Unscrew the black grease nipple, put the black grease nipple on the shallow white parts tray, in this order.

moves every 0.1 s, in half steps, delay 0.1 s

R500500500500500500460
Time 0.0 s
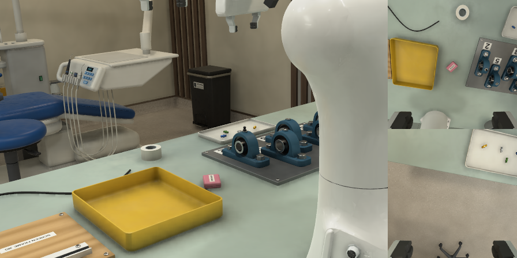C516 R534538607500600500432500427080e637449557 L487514501500600500568500573080e555436406

R498502490500504500460
R497506474500508500460 L500500500
R496508454500512500460
R494512436500516500469
R491516416500518500500
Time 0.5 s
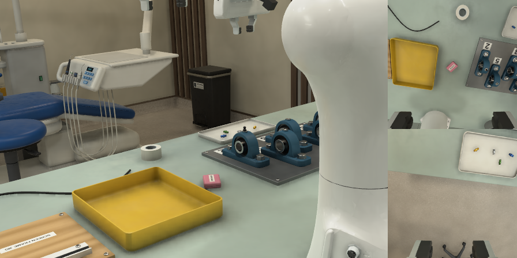C516 R534539600500600500426500432034e637449555 L487514501500600500568500573080e555436406

R489522398500518500500
R489524388500518500500
R489526386500520500500
R487526386500520500500
R487530386500518500500
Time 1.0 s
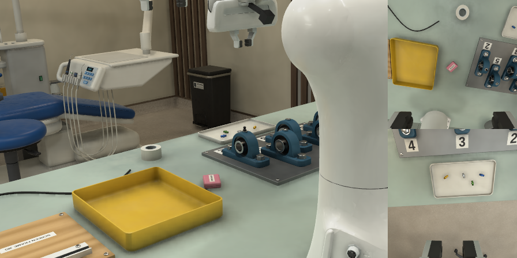C516 R531546571500600500414500448020e638446547 L487514501500600500568500573080e555436406

R489530384500516500500
R489532386498518500500
R489534388498518500500
R487536388500518500500
R487540388500518500500
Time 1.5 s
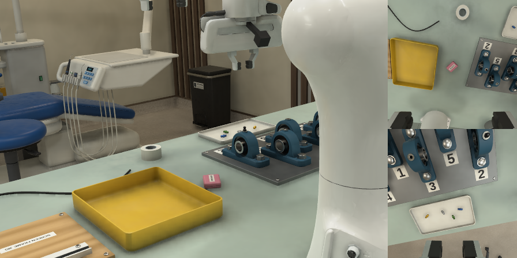C516 R527554539500600500406500465020e634448541 L487514501500600500568500573080e555436406

R489544394500518500500
R491548408500518500500
R492548426498518500500
R495544452498516502500
R498538476500512502500
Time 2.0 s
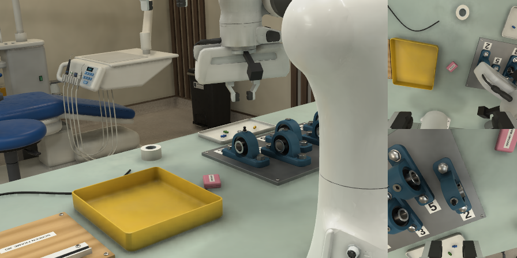C516 R525567514500600500401500483020e625454533 L487514501500600500568500573080e555436406

R498526490500508500500
hold
hold
hold
R500502500
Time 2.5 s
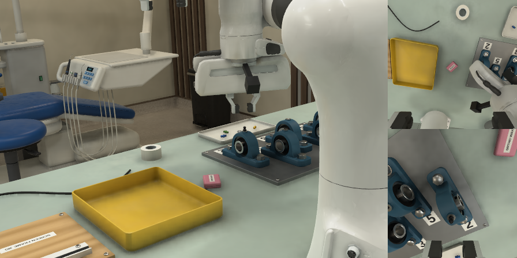C516 R524572512500600500401500488020e622457532 L487514501500600500568500573080e555436406

R500512500
R502522500
R502530500500502500500
R502530498
R502526500
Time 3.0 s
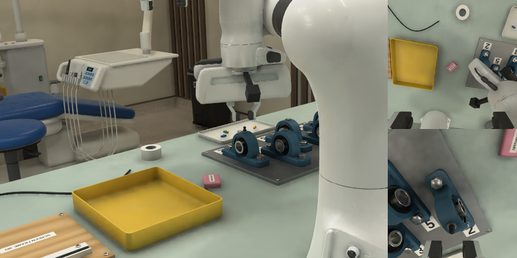C516 R525578511500600500401500489020e619459532 L487514501500600500568500573080e555436406

R500522500
R500518500
R500512500500502500500
hold
hold
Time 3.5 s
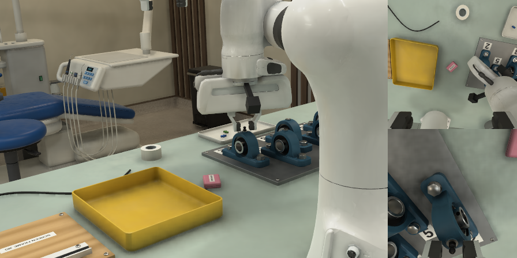C516 R525582511500600500401500490020e617461531 L487514501500600500568500573080e555436406

R500500500
hold
R500500500500500500480
R500500500
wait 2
R500500500500492500500
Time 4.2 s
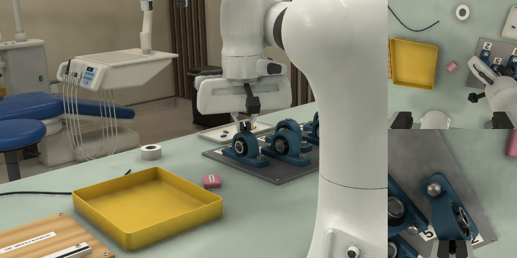C516 R525582511500600500401500490006e617461531 L487514501500600500568500573080e555436406

R500500500500454500500
R500500500500416500500
R500500500500400500500
R498500500500398500500
R498500500500400500500
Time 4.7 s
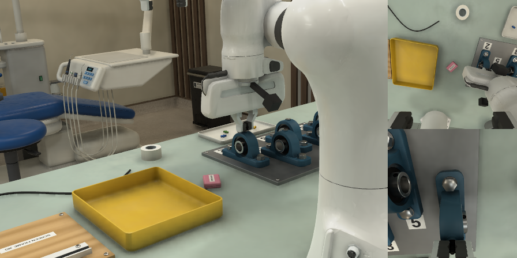C516 R525582511500600500421500439006e617461535 L487514501500600500568500573080e555436406

R498500500498400502500
R498500500498398502500
R498500500500398500500
R498500498500400500500
R498500498500400502500
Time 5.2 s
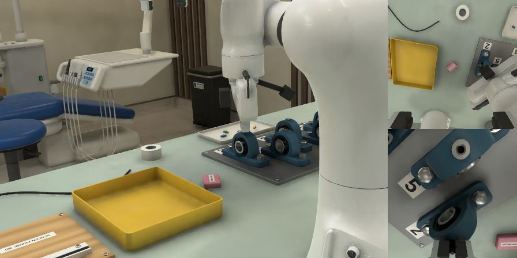C516 R525582512501600500510500400006e616463542 L487514501500600500568500573080e555436406

R498500498500400502500
R498500498498398500500
R498500498498398500500
R498500498500400502500e496514533
R500500498500400502500
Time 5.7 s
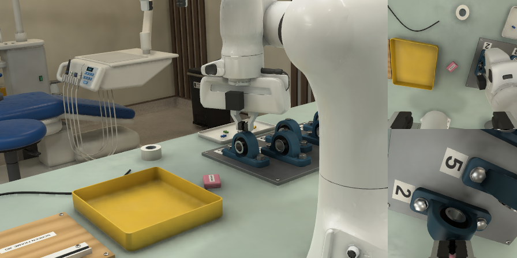C516 R525582512501600500589500455006e615465550 L487514501500600500568500573080e555436406

R500500498498398500500
R500500498498398500500
R500500498500400500500
R500500498500400500500
R500500498500398500500
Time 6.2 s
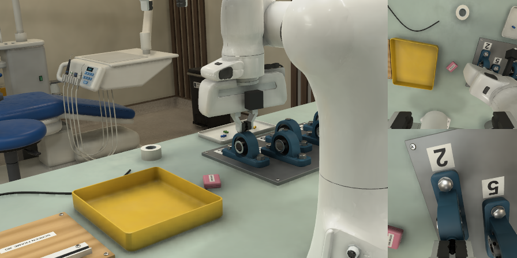C516 R525582512500600500586500551006e614469558 L487514501500600500568500573080e555436406

R500500498500398500500
R500500498498400498500
R500498500498400498500
R500498500500398500500
R500498500500400500500
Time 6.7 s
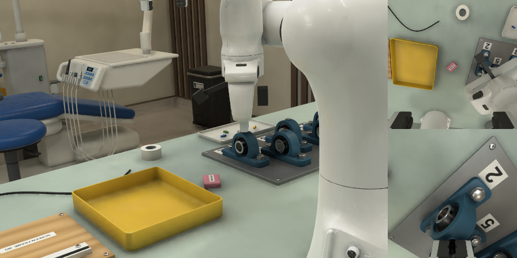C516 R525582511500600500502500600006e614474566 L487514501500600500568500573080e555436406

R500498500500408500500e501522526
R500498500500444500500e501514518
hold
R500498500500498500500
R500498500500500500500
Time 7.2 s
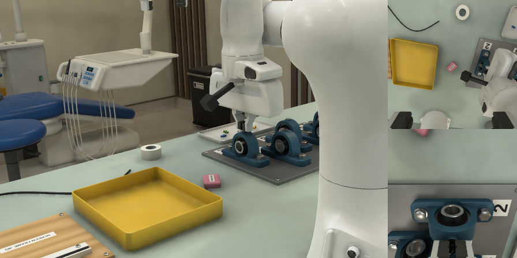C516 R525582511500600500441500581006e614478570 L487514501500600500568500573080e555436406

R500498500500500500510
R500498500500500500509
hold
hold
R500502500500508500500
R500502500500546500500
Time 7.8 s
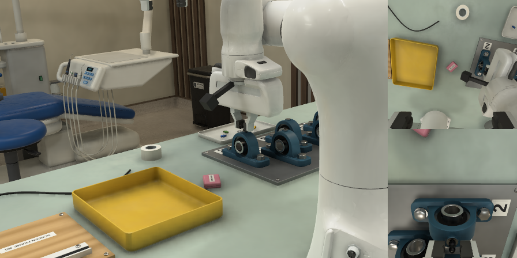C516 R525581511500600500441500581015e614478570 L487514501500600500568500573080e555436406

R500500500500584500500
R500500500500600500500
R502500502500602500500
R502500500500602500500
R500500500500602500500
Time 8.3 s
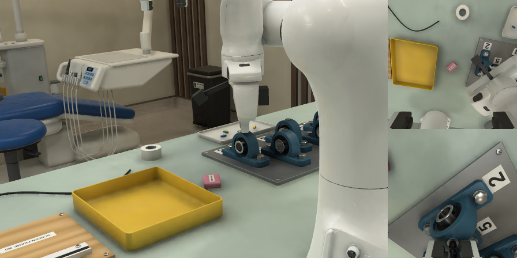C516 R525582511500600500512500599015e614474565 L487514501500600500568500573080e555436406

R500500500500600500500
R500500500500600500500
R500500500500602500500
R500500500500602500500e502488479
R500498498500600500500
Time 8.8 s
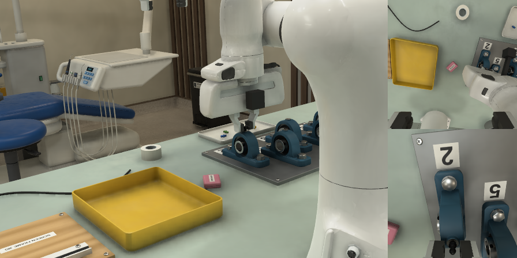C516 R525582512500600500594500533015e615468556 L487514501500600500568500573080e555436406

R502500500500600500500
R500500498502600500500
R500502500502600500500
R500500500500600500500
R500500500500602500500
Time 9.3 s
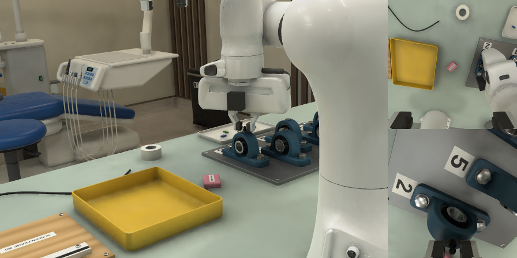C516 R525582511500600500584500446015e615465550 L487514501500600500568500573080e555436406

R500500500500602500500
R502500500502600500500
R500498500502600500500
R500500498500600500500
R500500500500600500500
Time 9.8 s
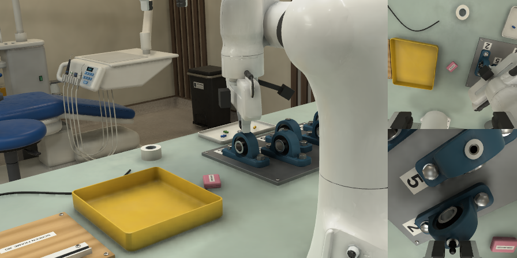C516 R525582511500600500500500400015e616463542 L487514501500600500568500573080e555436406

R500500500500602500500
R500500498502602500500
R500502500502600500500
R500498500500600500500
R500498500500594500500e503498485
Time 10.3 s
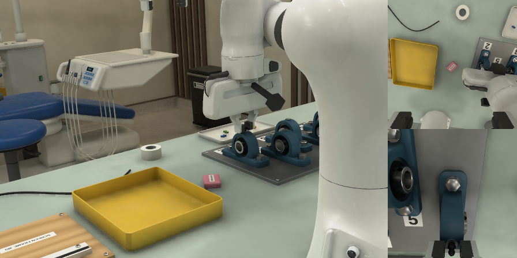C516 R525582511500600500415500447015e617461534 L487514501500600500568500573080e555436406

R500500500500556500500
R502502500500516500500
hold
hold
R500500500500498500485
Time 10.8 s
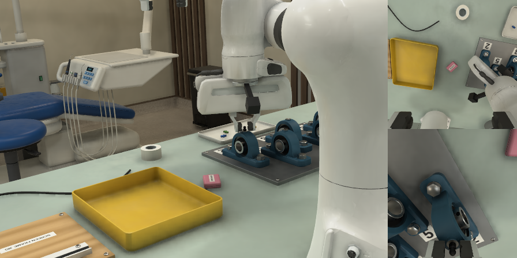C516 R525582511500600500400500490015e617461532 L487514501500600500568500573080e555436406

hold
hold
R500500500
R500500500500492500500
R500500500500456500500
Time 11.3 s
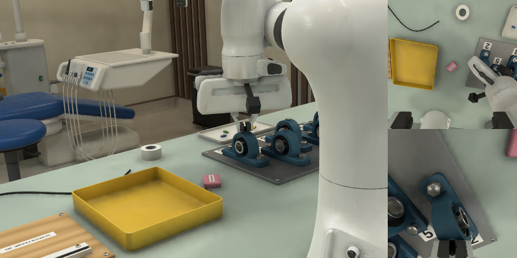C516 R525582511500600500401500489006e617461532 L487514501500600500568500573080e555436406

R500500500500416500500
R500500500500400500500
R500500500500400500500
R498500500500400500500
R498500500500398502500
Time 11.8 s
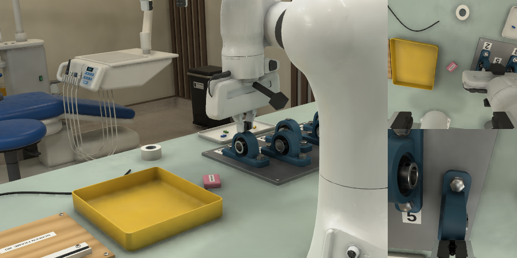C516 R525582511500600500435500424006e616462537 L487514501500600500568500573080e555436406

R498500500500398502500
R498500500500400500500
R498498498500400500500
R498498498498400502500
R498498498498398500500
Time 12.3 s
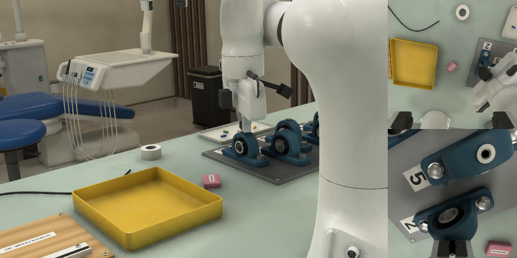C516 R525582512501600500529500404006e616463544 L487514501500600500568500573080e555436406

R498498498500398500500
R498498498500400502500
R500498498498400500500
R500498498498398500500
R500498498500398500500
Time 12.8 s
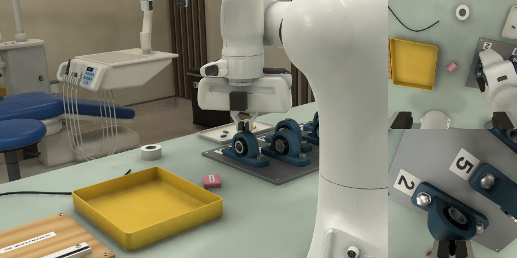C516 R525582512500600500596500474006e615466552 L487514501500600500568500573080e555436406

R500498498500400500500e498516533
R500498498498400500500
R500498498498400500500
R500498498500400500500
R500498498500398500500
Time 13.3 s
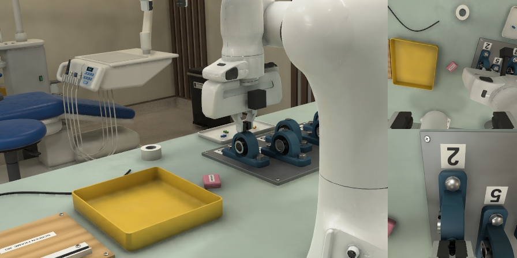C516 R525582512500600500567500574006e614471562 L487514501500600500568500573080e555436406

R500498500498398500500
R500498500498400500500
R500498500500400500500
R500498500500400500500
R500498500500406500500
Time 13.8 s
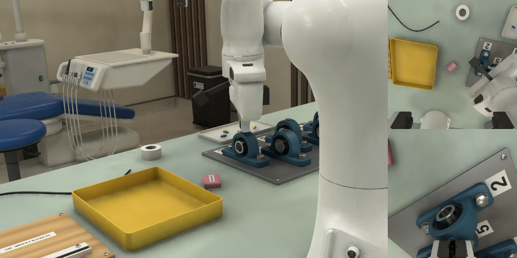C516 R525582511500600500482500598006e614475567 L487514501500600500568500573080e555436406

R500498500500444500500
R500498500500484500500
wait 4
R500496500
hold
hold
R500496500500500500510
R500496500500500500509
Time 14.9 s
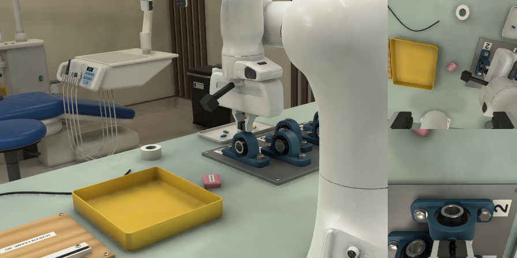C516 R525582511500600500441500581006e614478570 L487514501500600500568500573080e555436406

hold
hold
R500502502500524498500e500502500
R500502500500566498500e499494492
R502502500500594500500
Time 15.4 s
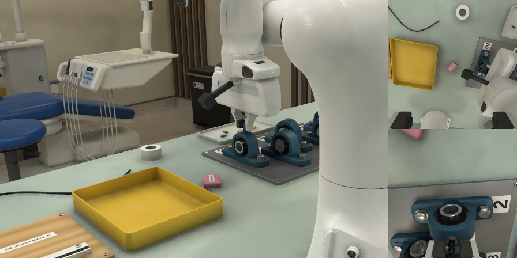C516 R525581512500600500463500593015e614477569 L487514501500600500568500573080e555436406

R502500498500602500500
R500500500500602500500
R500500500500602500500
R500500500500602500500
R500500500500602500500
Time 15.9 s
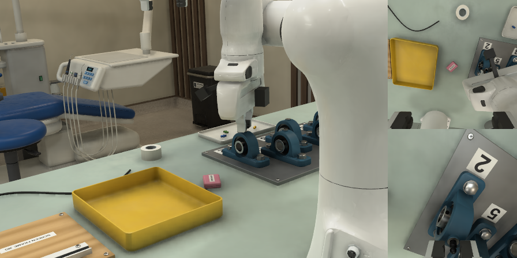C516 R525581511500600500550500586015e614472563 L487514501500600500568500573080e555436406

R500500500500600500500
R500500500500600500500
R502500500502600500500e502486477
R500498498502600500500
R500500500500602500500
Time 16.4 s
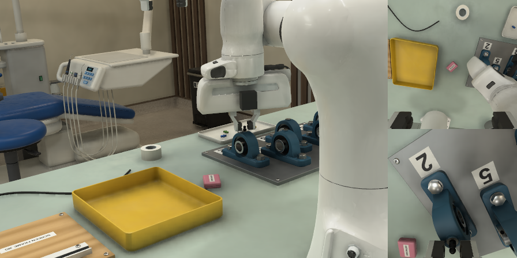C516 R525582511500600500600500504015e615468556 L487514501500600500568500573080e555436406

R500500500500602500500
R500500500500600500500
R500500500500600500500
R500500500502600500500
R500500500502600500500
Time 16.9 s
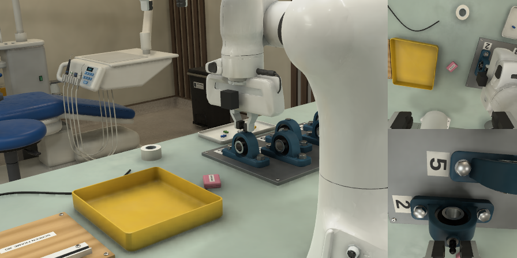C516 R525582512500600500548500412015e615464546 L487514501500600500568500573080e555436406

R502500498500600500500
R500500500500602500500
R500500500500602500500
R500500500502600500500
R500500500502600500500
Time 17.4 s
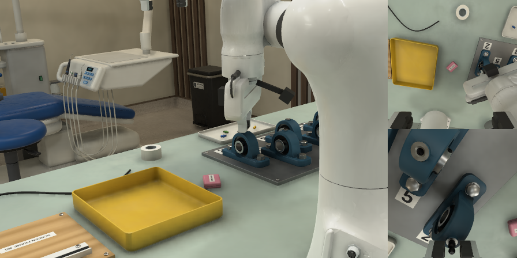C516 R525581512500600500460500408015e616462540 L487514501500600500568500573080e555436406

R500500498500600500500
R500500500500600500500
R500500500500600500500
R500498500500578500500
R500500500500534500500
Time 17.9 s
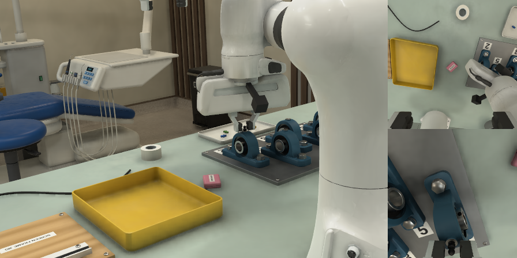C516 R525582512500600499402500482015e617461532 L487514501500600500568500573080e555436406

R502500500502506500500
hold
R500500498
hold
R500500500500498500485
R500500500
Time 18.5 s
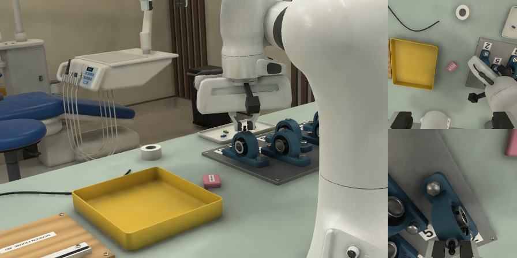C516 R525582511500600500401500490015e617461531 L487514501500600500568500573080e555436406

hold
hold
hold
hold
R500500500500476500500
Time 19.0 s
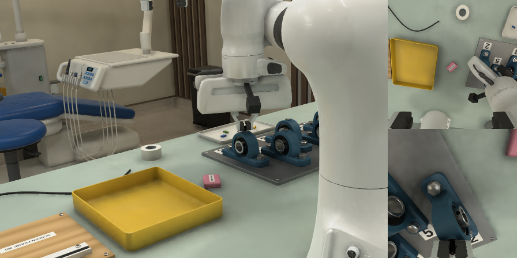C516 R525581511500600500401500489006e617461531 L487514501500600500568500573080e555436406

R500500500500434500500e497502525
R500500500500406500500
R500500500500398500500
R500500500500400500500
R500500500500400500500
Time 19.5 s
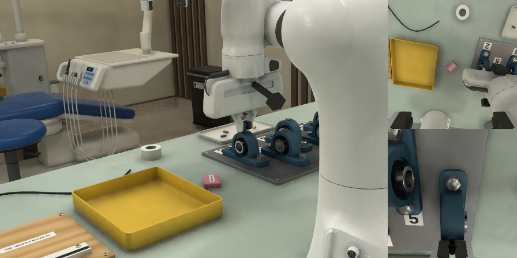C516 R525581511500600500435500424006e617462538 L487514501500600500568500573080e555436406

R500500500500398500500
R500500500500400500500
R500500500500400500500
R500500500500398500500
R500500498500400500500
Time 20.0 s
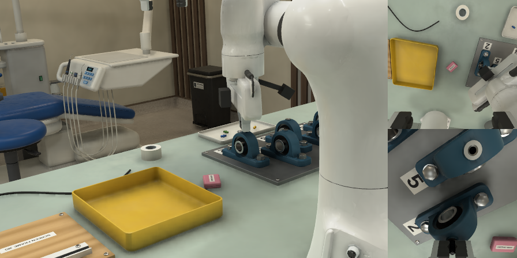C516 R525581512500600500519500402006e616463544 L487514501500600500568500573080e555436406

R500500498500400500500
R500500498498398500500
R500500498498398500500
R500500498500400500500
R500500498500400500500
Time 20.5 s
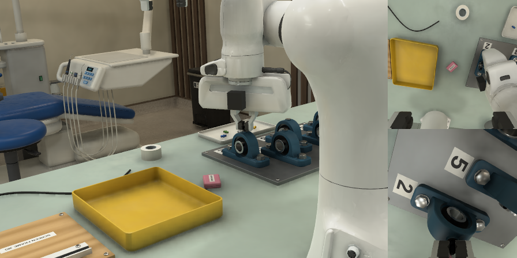C516 R525581512500600500593500464006e615466551 L487514501500600500568500573080e555436406

R500500498498400500500e498516535
R500500498498400500500
R500500500498398500500
R500500498498398500500
R500500500500400500500
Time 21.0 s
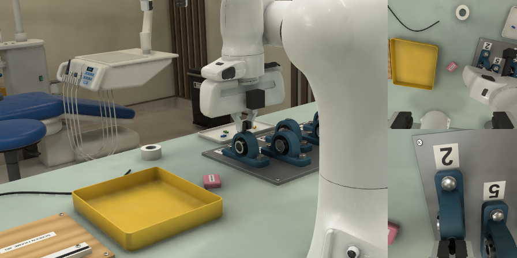C516 R525581512500600500580500560006e615470560 L487514501500600500568500573080e555436406

R500500500500400500500
R500500500500400500500
R500498500500400498500
R500498500500398498500
R500498500498398500500
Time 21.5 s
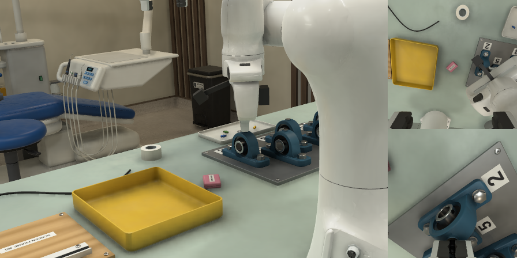C516 R525581511500600501493499600006e614475566 L487514501500600500568500573080e555436406

R500498500498424500500e500520522
R500498500500466500500
hold
hold
R500498500500502500510
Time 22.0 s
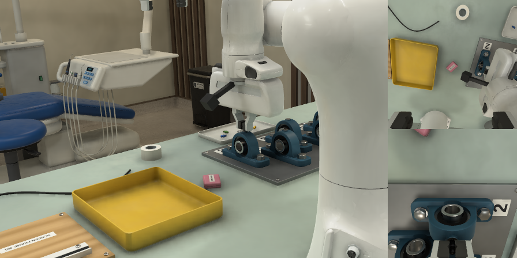C516 R525581511500600500441500580006e614478571 L487514501500600500568500573080e555436406

R500498500500500500509
R500500500
hold
R500502500500508498500
R500500500500546498500
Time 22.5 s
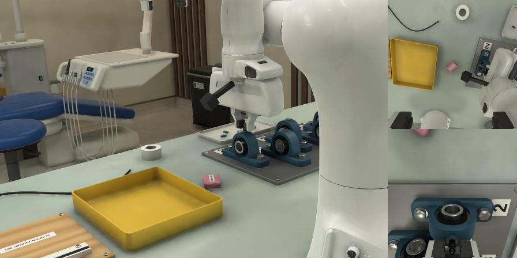C516 R525581511500600500441500581015e614478571 L487514501500600500568500573080e555436406

R500500500500584500500
R500500500500600500500
R500500500500602500500
R500500500500602500500
R500500500500602500500
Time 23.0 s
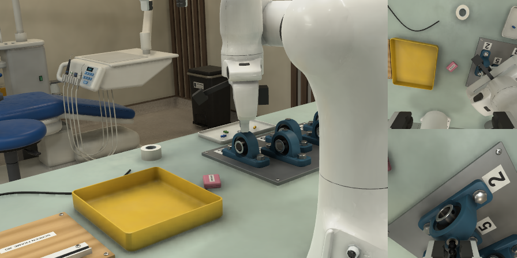C516 R525581511500600500512500599015e614474565 L487514501500600500568500573080e555436406

R500500500502602500500e502486479
R502500498500600500500e502486479
R502502500500600500500e502484475
R500500500500600500500
R500500500500600500500
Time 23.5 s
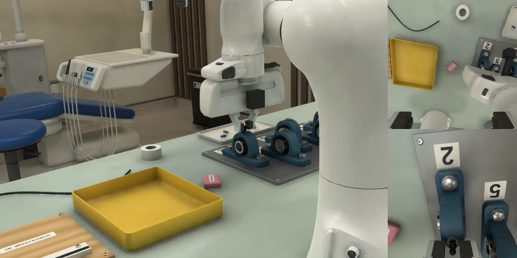C516 R525582511500600500594500533015e615469557 L487514501500600500568500573080e555436406

R500500500500602500500
R500500500502602500500
R500500500502600500500
R500498500500600500500
R500500500500600500500
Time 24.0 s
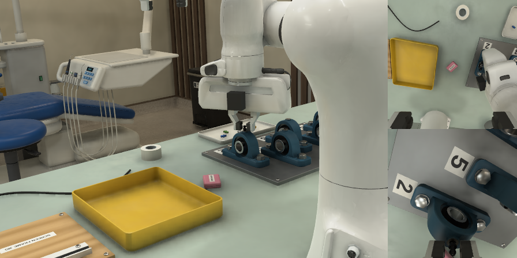C516 R525582511500600500578500438015e615465549 L487514501500600500568500573080e555436406

R500500500500600500500
R502502500500600500500
R500500500502602500500
R500500498502602500500
R500500500500600500500
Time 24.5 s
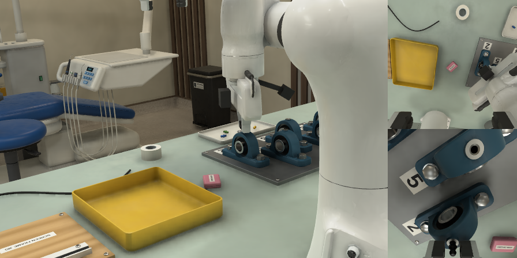C516 R525582511500600500499500400015e616463542 L487514501500600500568500573080e555436406

R500500500500600500500
R500500500500600500500
R500500498500600500500
R500500500500602500500e503498481
R500500498502594500500
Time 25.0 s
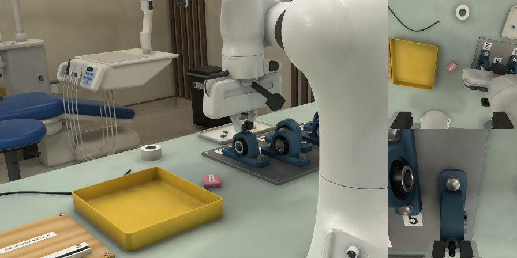C516 R525582512500600499415500447015e617461534 L487514501500600500568500573080e555436406

R500500502502556500500
R500500498500516500500
R500500500
hold
hold
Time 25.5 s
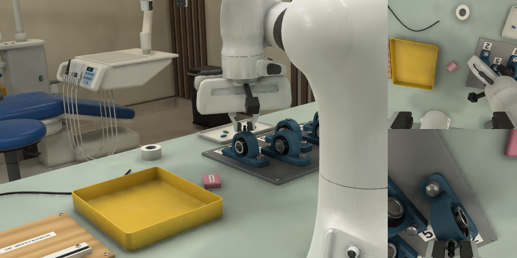C516 R525582511500600500400500490015e617461532 L487514501500600500568500573080e555436406

hold
hold
R500502500
hold
hold
hold
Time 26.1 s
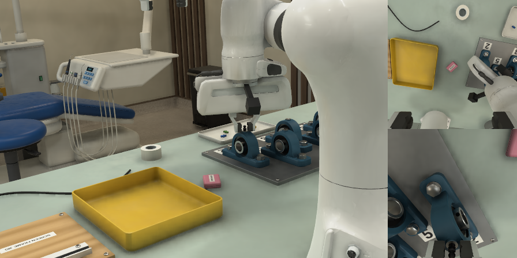C516 R525582511500600500401500489015e617461532 L487514501500600500568500573080e555436406

R500500500500500500485
hold
hold
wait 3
R500500500500476500500
R500500500500434500500
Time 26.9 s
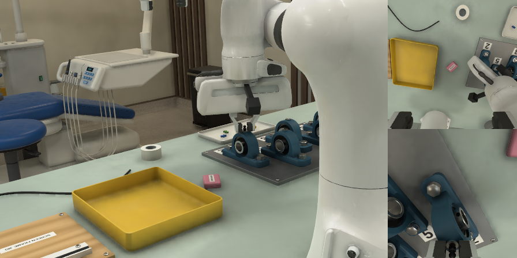C516 R525582511500600500401500487013e617461532 L487514501500600500568500573080e555436406

R500500500500402500500
R498500500500394500500
R500500500500500500500
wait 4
R500500500500498500510
R500500500500498500504
hold
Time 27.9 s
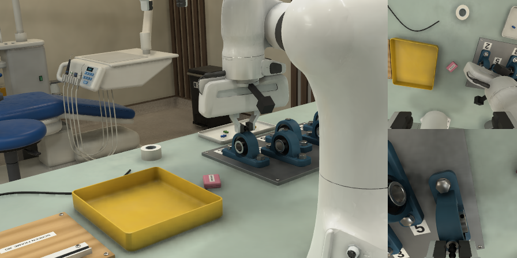C516 R525582511500600500407500463017e617461534 L487514501500600500568500573080e555436406

R500500500500500500500
hold
hold
R500500500500506500500
R500498500500520500500
R500496500500530500500
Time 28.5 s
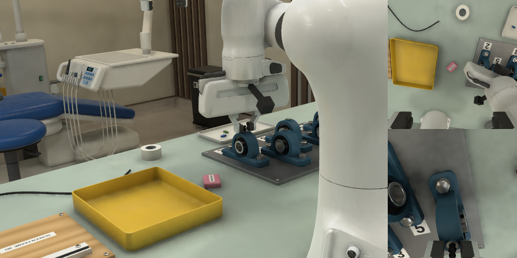C516 R525582511500600500407500464016e617461533 L487514501500600500568500573080e555436406

R500496500500534500500
R500500502500530500500
hold
R500500498
R500500498500500500500
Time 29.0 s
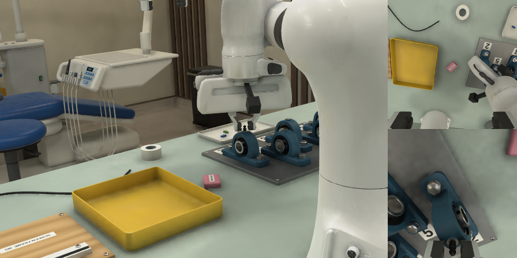C516 R525582512500600500401500489016e617461532 L487514501500600500568500573080e555436406

hold
hold
R500500502500500500484
hold
hold
hold
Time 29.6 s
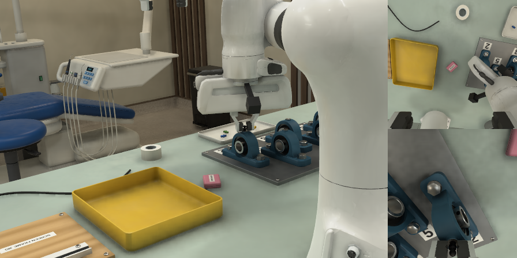C516 R525582512500600500401500489006e617461532 L487514501500600500568500573080e555436406

R500500500500482500500
R500500500500442500500
R500500500500410500500
R500500500500398500500
R500500500500398500500
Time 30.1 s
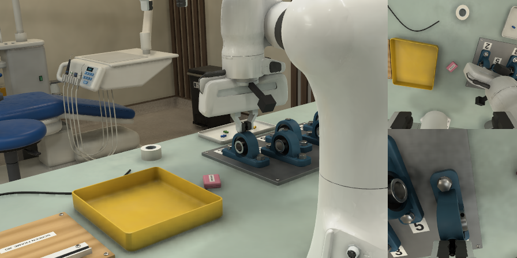C516 R525582512500600500419500442006e617461536 L487514501500600500568500573080e555436406

R500500500500400500500
R500500500500400500500
R500498500500398500500
R502498500500398500500
R502498500500400500500
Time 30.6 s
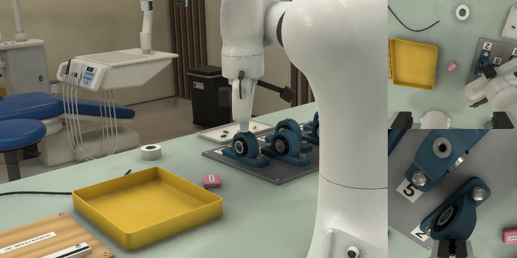C516 R525582512500600500496500400006e616463542 L487514501500600500568500573080e555436406

R500498500500400500500
R500498500500400500500
R500498500500400500500
R500498500500400500500e498512535
R500498500500398500500
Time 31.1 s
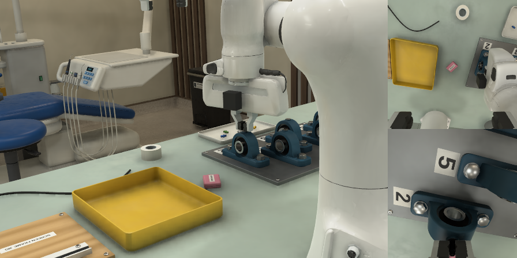C516 R525582511500600500582500443006e615465549 L487514501500600500568500573080e555436406

R500498502500398500500
R500498500498400500500
R500498500500400500500
R500498500500400500500
R500498500500400500500
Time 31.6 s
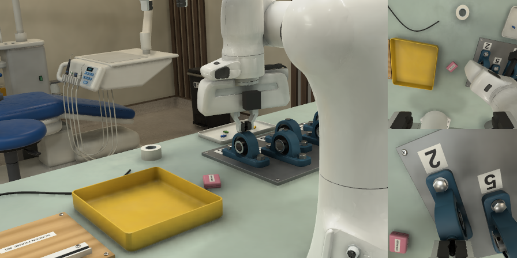C516 R525582511500600500592500539006e615469558 L487514501500600500568500573080e555436406

R500498500500400500500
R500498500500398498500
R500498500500398498500
R500498500498400500500
R500498500498400500500e500522531
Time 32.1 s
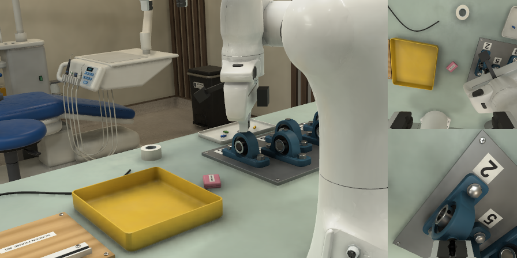C516 R525582511500600501516499599006e614474565 L487514501500600500568500573080e555436406

R500498500500400500500
R500498500500416500500
R500498500500456500500
hold
hold
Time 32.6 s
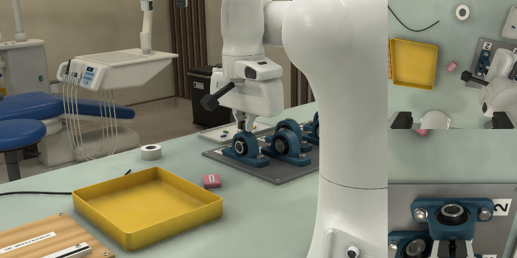C516 R525582511500600500440500580006e614478570 L487514501500600500568500573080e555436406

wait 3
R500496500
hold
hold
R500496500500500500510
R500496500500500500509
hold
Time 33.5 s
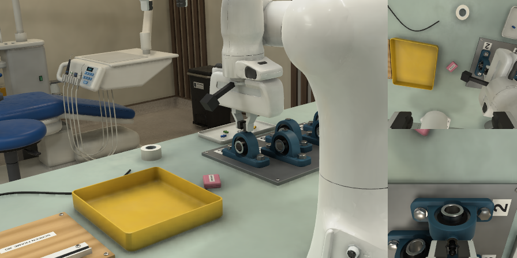C516 R525581511500600500441500581015e614478570 L487514501500600500568500573080e555436406

hold
R500502500500516500500
R500502500500558500500
R500500500500592500500
R500500500500602500500
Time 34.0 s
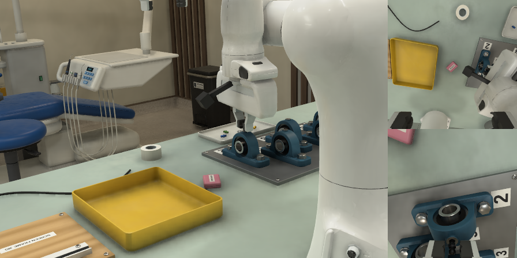C516 R525581511500600500468500595015e614477569 L487514501500600500568500573080e555436406

R500500500500602500500
R502500500500602500500
R500500500500602500500e503486481
R500500500500600500500
R500500500500600500500
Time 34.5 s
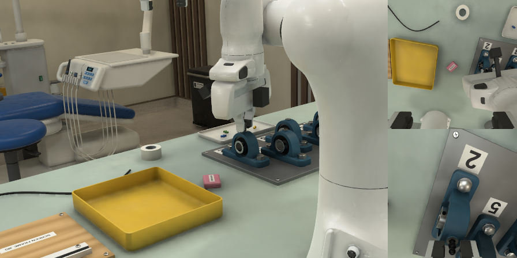C516 R525581512500600500563500577015e614472562 L487514501500600500568500573080e555436406

R500498498500600500500
R500500500500600500500
R500500500500602500500
R502500500500602500500
R500500500502600500500
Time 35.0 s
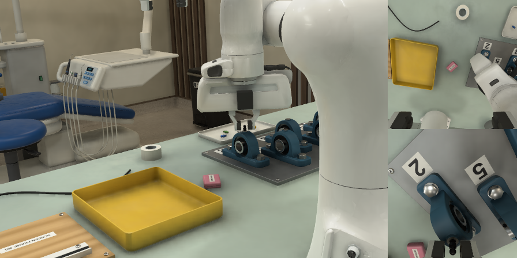C516 R525581511500600499597499478015e615466553 L487514501500600500568500573080e555436406

R500500500502600500500
R500500500500600500500
R500500500500600502500
R500500500502600500500
R502500500502602500500
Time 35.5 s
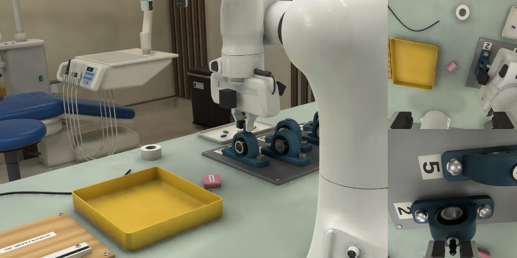C516 R525581511500600500543500410015e616464546 L487514501500600500568500573080e555436406

R500500500500602500500
R502500498500600500500e503496481
R500500500500600500500
R500500500500600500500
R500500500502600500500
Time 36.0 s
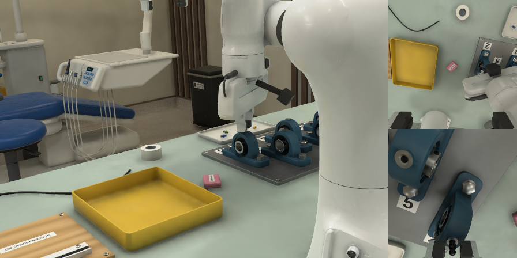C516 R525581511500600499447500415015e616462540 L487514501500600500568500573080e555436406

R500500500502602500500
R500500498500602500500
R500500500500584500500
R500500500500542500500
R500500500
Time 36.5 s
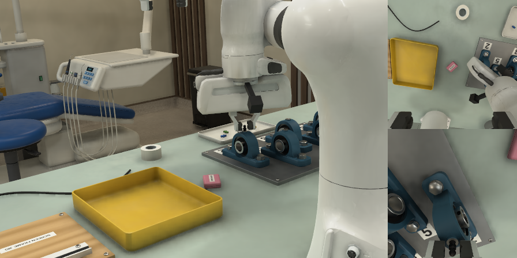C516 R525581512500600500401500489015e617461532 L487514501500600500568500573080e555436406

hold
hold
hold
R500500500500500500500
R500502500
hold
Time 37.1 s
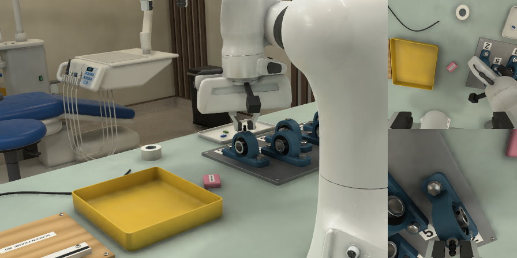C516 R525581511500600500401500489015e617461532 L487514501500600500568500573080e555436406

hold
hold
R500500500500500500485
hold
hold
hold
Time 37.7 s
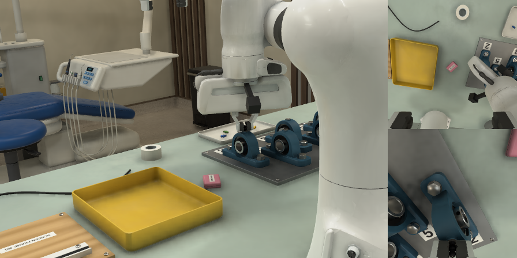C516 R525582511500600500401500489006e617461532 L487514501500600500568500573080e555436406

R500500500500482500500
R500500500500440500500
R500500500500406500500
R500500500500396500500
R500500500500396502500
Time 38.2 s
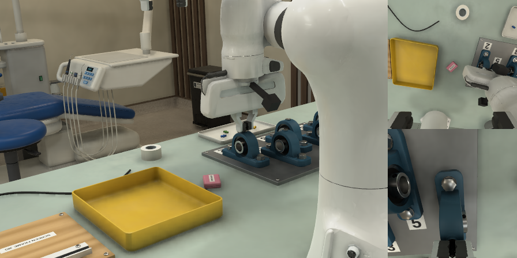C516 R525582511500600500420500440006e617461535 L487514501500600500568500573080e555436406

R500500500500398502500
R500500500500398500500
R500500500500396500500
R500500500500396500500
R500500500500396500500
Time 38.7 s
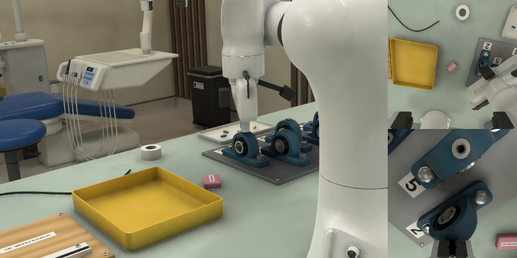C516 R525582512500600500520500402006e616463544 L487514501500600500568500573080e555436406

R500500500500396500500
R500500500500396500500e496512535
R500500500500396500500
R500498500498396500500
R500498500498396500500
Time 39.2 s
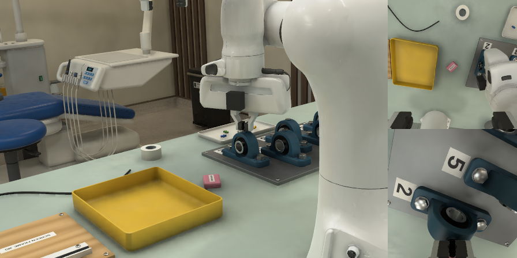C516 R525582512500600501591500458006e615466551 L487514501500600500568500573080e555436406

R500498500500396500500
R500498500500398500500
R500498500500398500500
R500498500500396500500
R500496500500396498500
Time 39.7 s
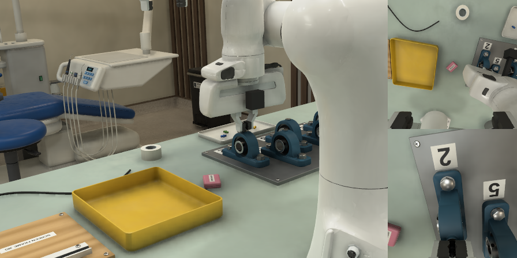C516 R525582512500600500576500565006e614470560 L487514501500600500568500573080e555436406

R500496500500396498500
R500496500498396500500
R500496500498396500500
R502498500500396500500e500522531
R502502500500414500500
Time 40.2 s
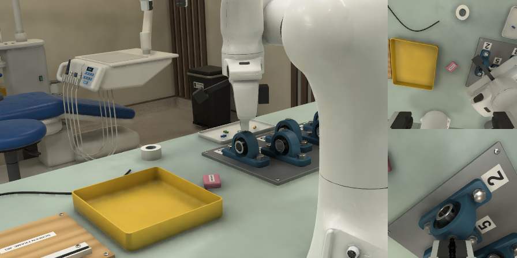C516 R525581511500600500482500598006e614475568 L487514501500600500568500573080e555436406

R498502502500456500500
R498500500
hold
hold
R502488510
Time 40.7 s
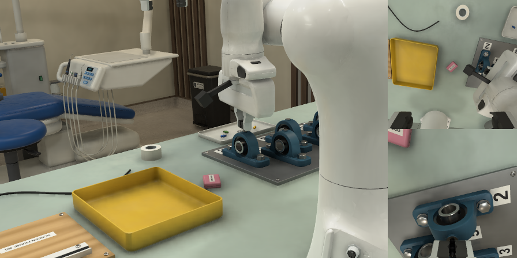C516 R525581511500600500464500593006e614477569 L487514501500600500568500573080e555436406

R502476522500502500500
R503474546500506500500
R505478568500506498500
R504482587500508498500
R506488597500508500500
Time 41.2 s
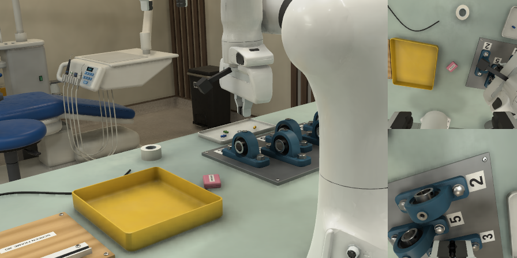C516 R526575524500600500467500594006e619473573 L487514501500600500568500573080e555436406

R507496602500508500500
R507500602500510500500
R506506601500510498500
R506512601500508500500
R506520601500508500500
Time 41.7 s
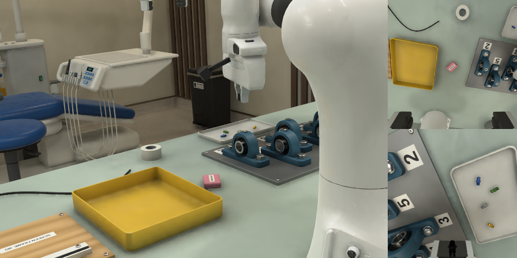C516 R528576554500600500476500597006e630471583 L487514501500600500568500573080e555436406

R506526597502510500500
R506534584502508500500
R504538566500506500500e505528528
R501540540500506500500
R502534520
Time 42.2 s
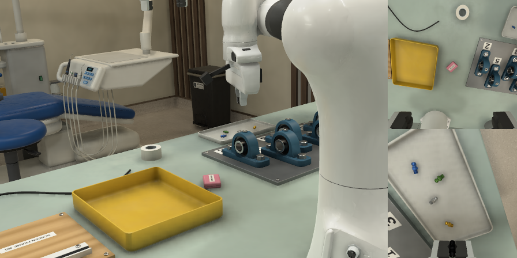C516 R529584574501600499482501598006e632475589 L487514501500600500568500573080e555436406

R501518504
R500506502
hold
hold
R500516500
R502532500
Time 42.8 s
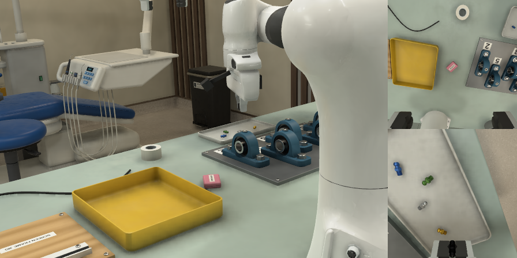C516 R529587576500600500483500599006e631478590 L487514501500600500568500573080e555436406

R504540497
R502536498
R502532500
R500522500
R500516498
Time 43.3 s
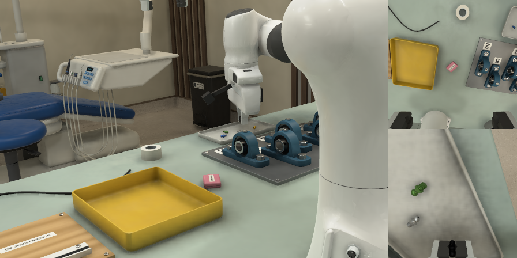C516 R529597576500600500483500599006e628483591 L487514501500600500568500573080e555436406

R500510500
hold
hold
R500502500500500500518
hold
hold
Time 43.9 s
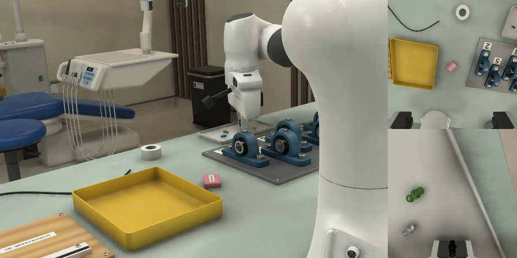C516 R529599576500600500483500599006e627484591 L487514501500600500568500573080e555436406

hold
R500496500
R500484500
R500468502
R509442504
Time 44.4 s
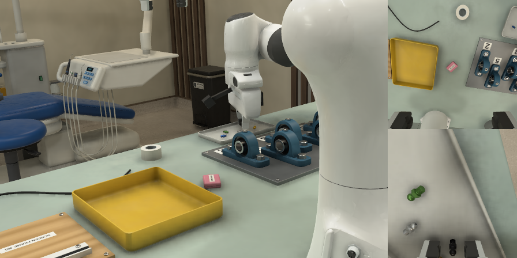C516 R530598575500600500483500599024e628484591 L487514501500600500568500573080e555436406

R522420508
R531406513
R537408513
R537424513
R531446513e544466496
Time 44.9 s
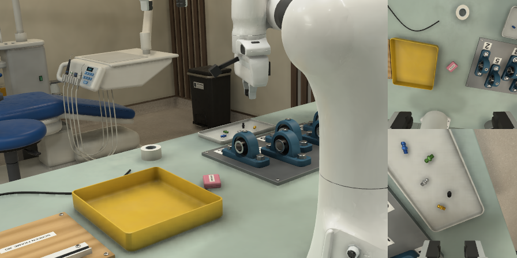C516 R536576578499600500483499599024e639468589 L487514501500600500568500573080e555436406

R518472507
hold
hold
hold
hold
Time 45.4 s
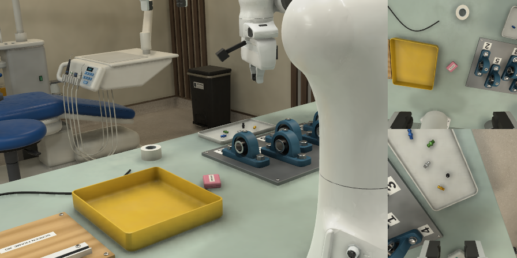C516 R540569580500600500483500599024e645464588 L487514501500600500568500573080e555436406

R500500500
hold
hold
hold
hold
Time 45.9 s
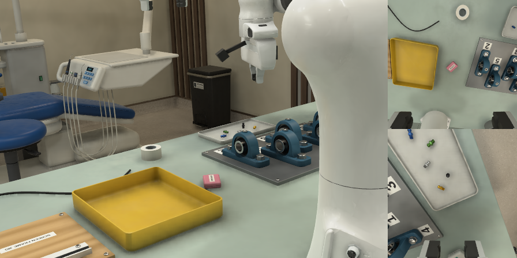C516 R540569580500600500483500599024e645464588 L487514501500600500568500573080e555436406

hold
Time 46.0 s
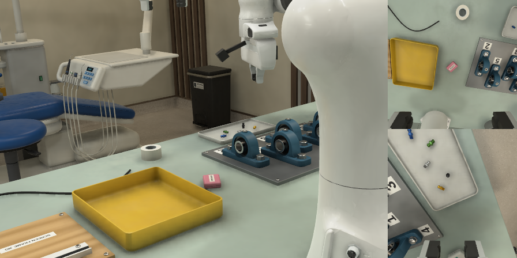C516 R540569580500600500483500599024e645464588 L487514501500600500568500573080e555436406

hold
hold
hold
hold
hold
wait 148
done
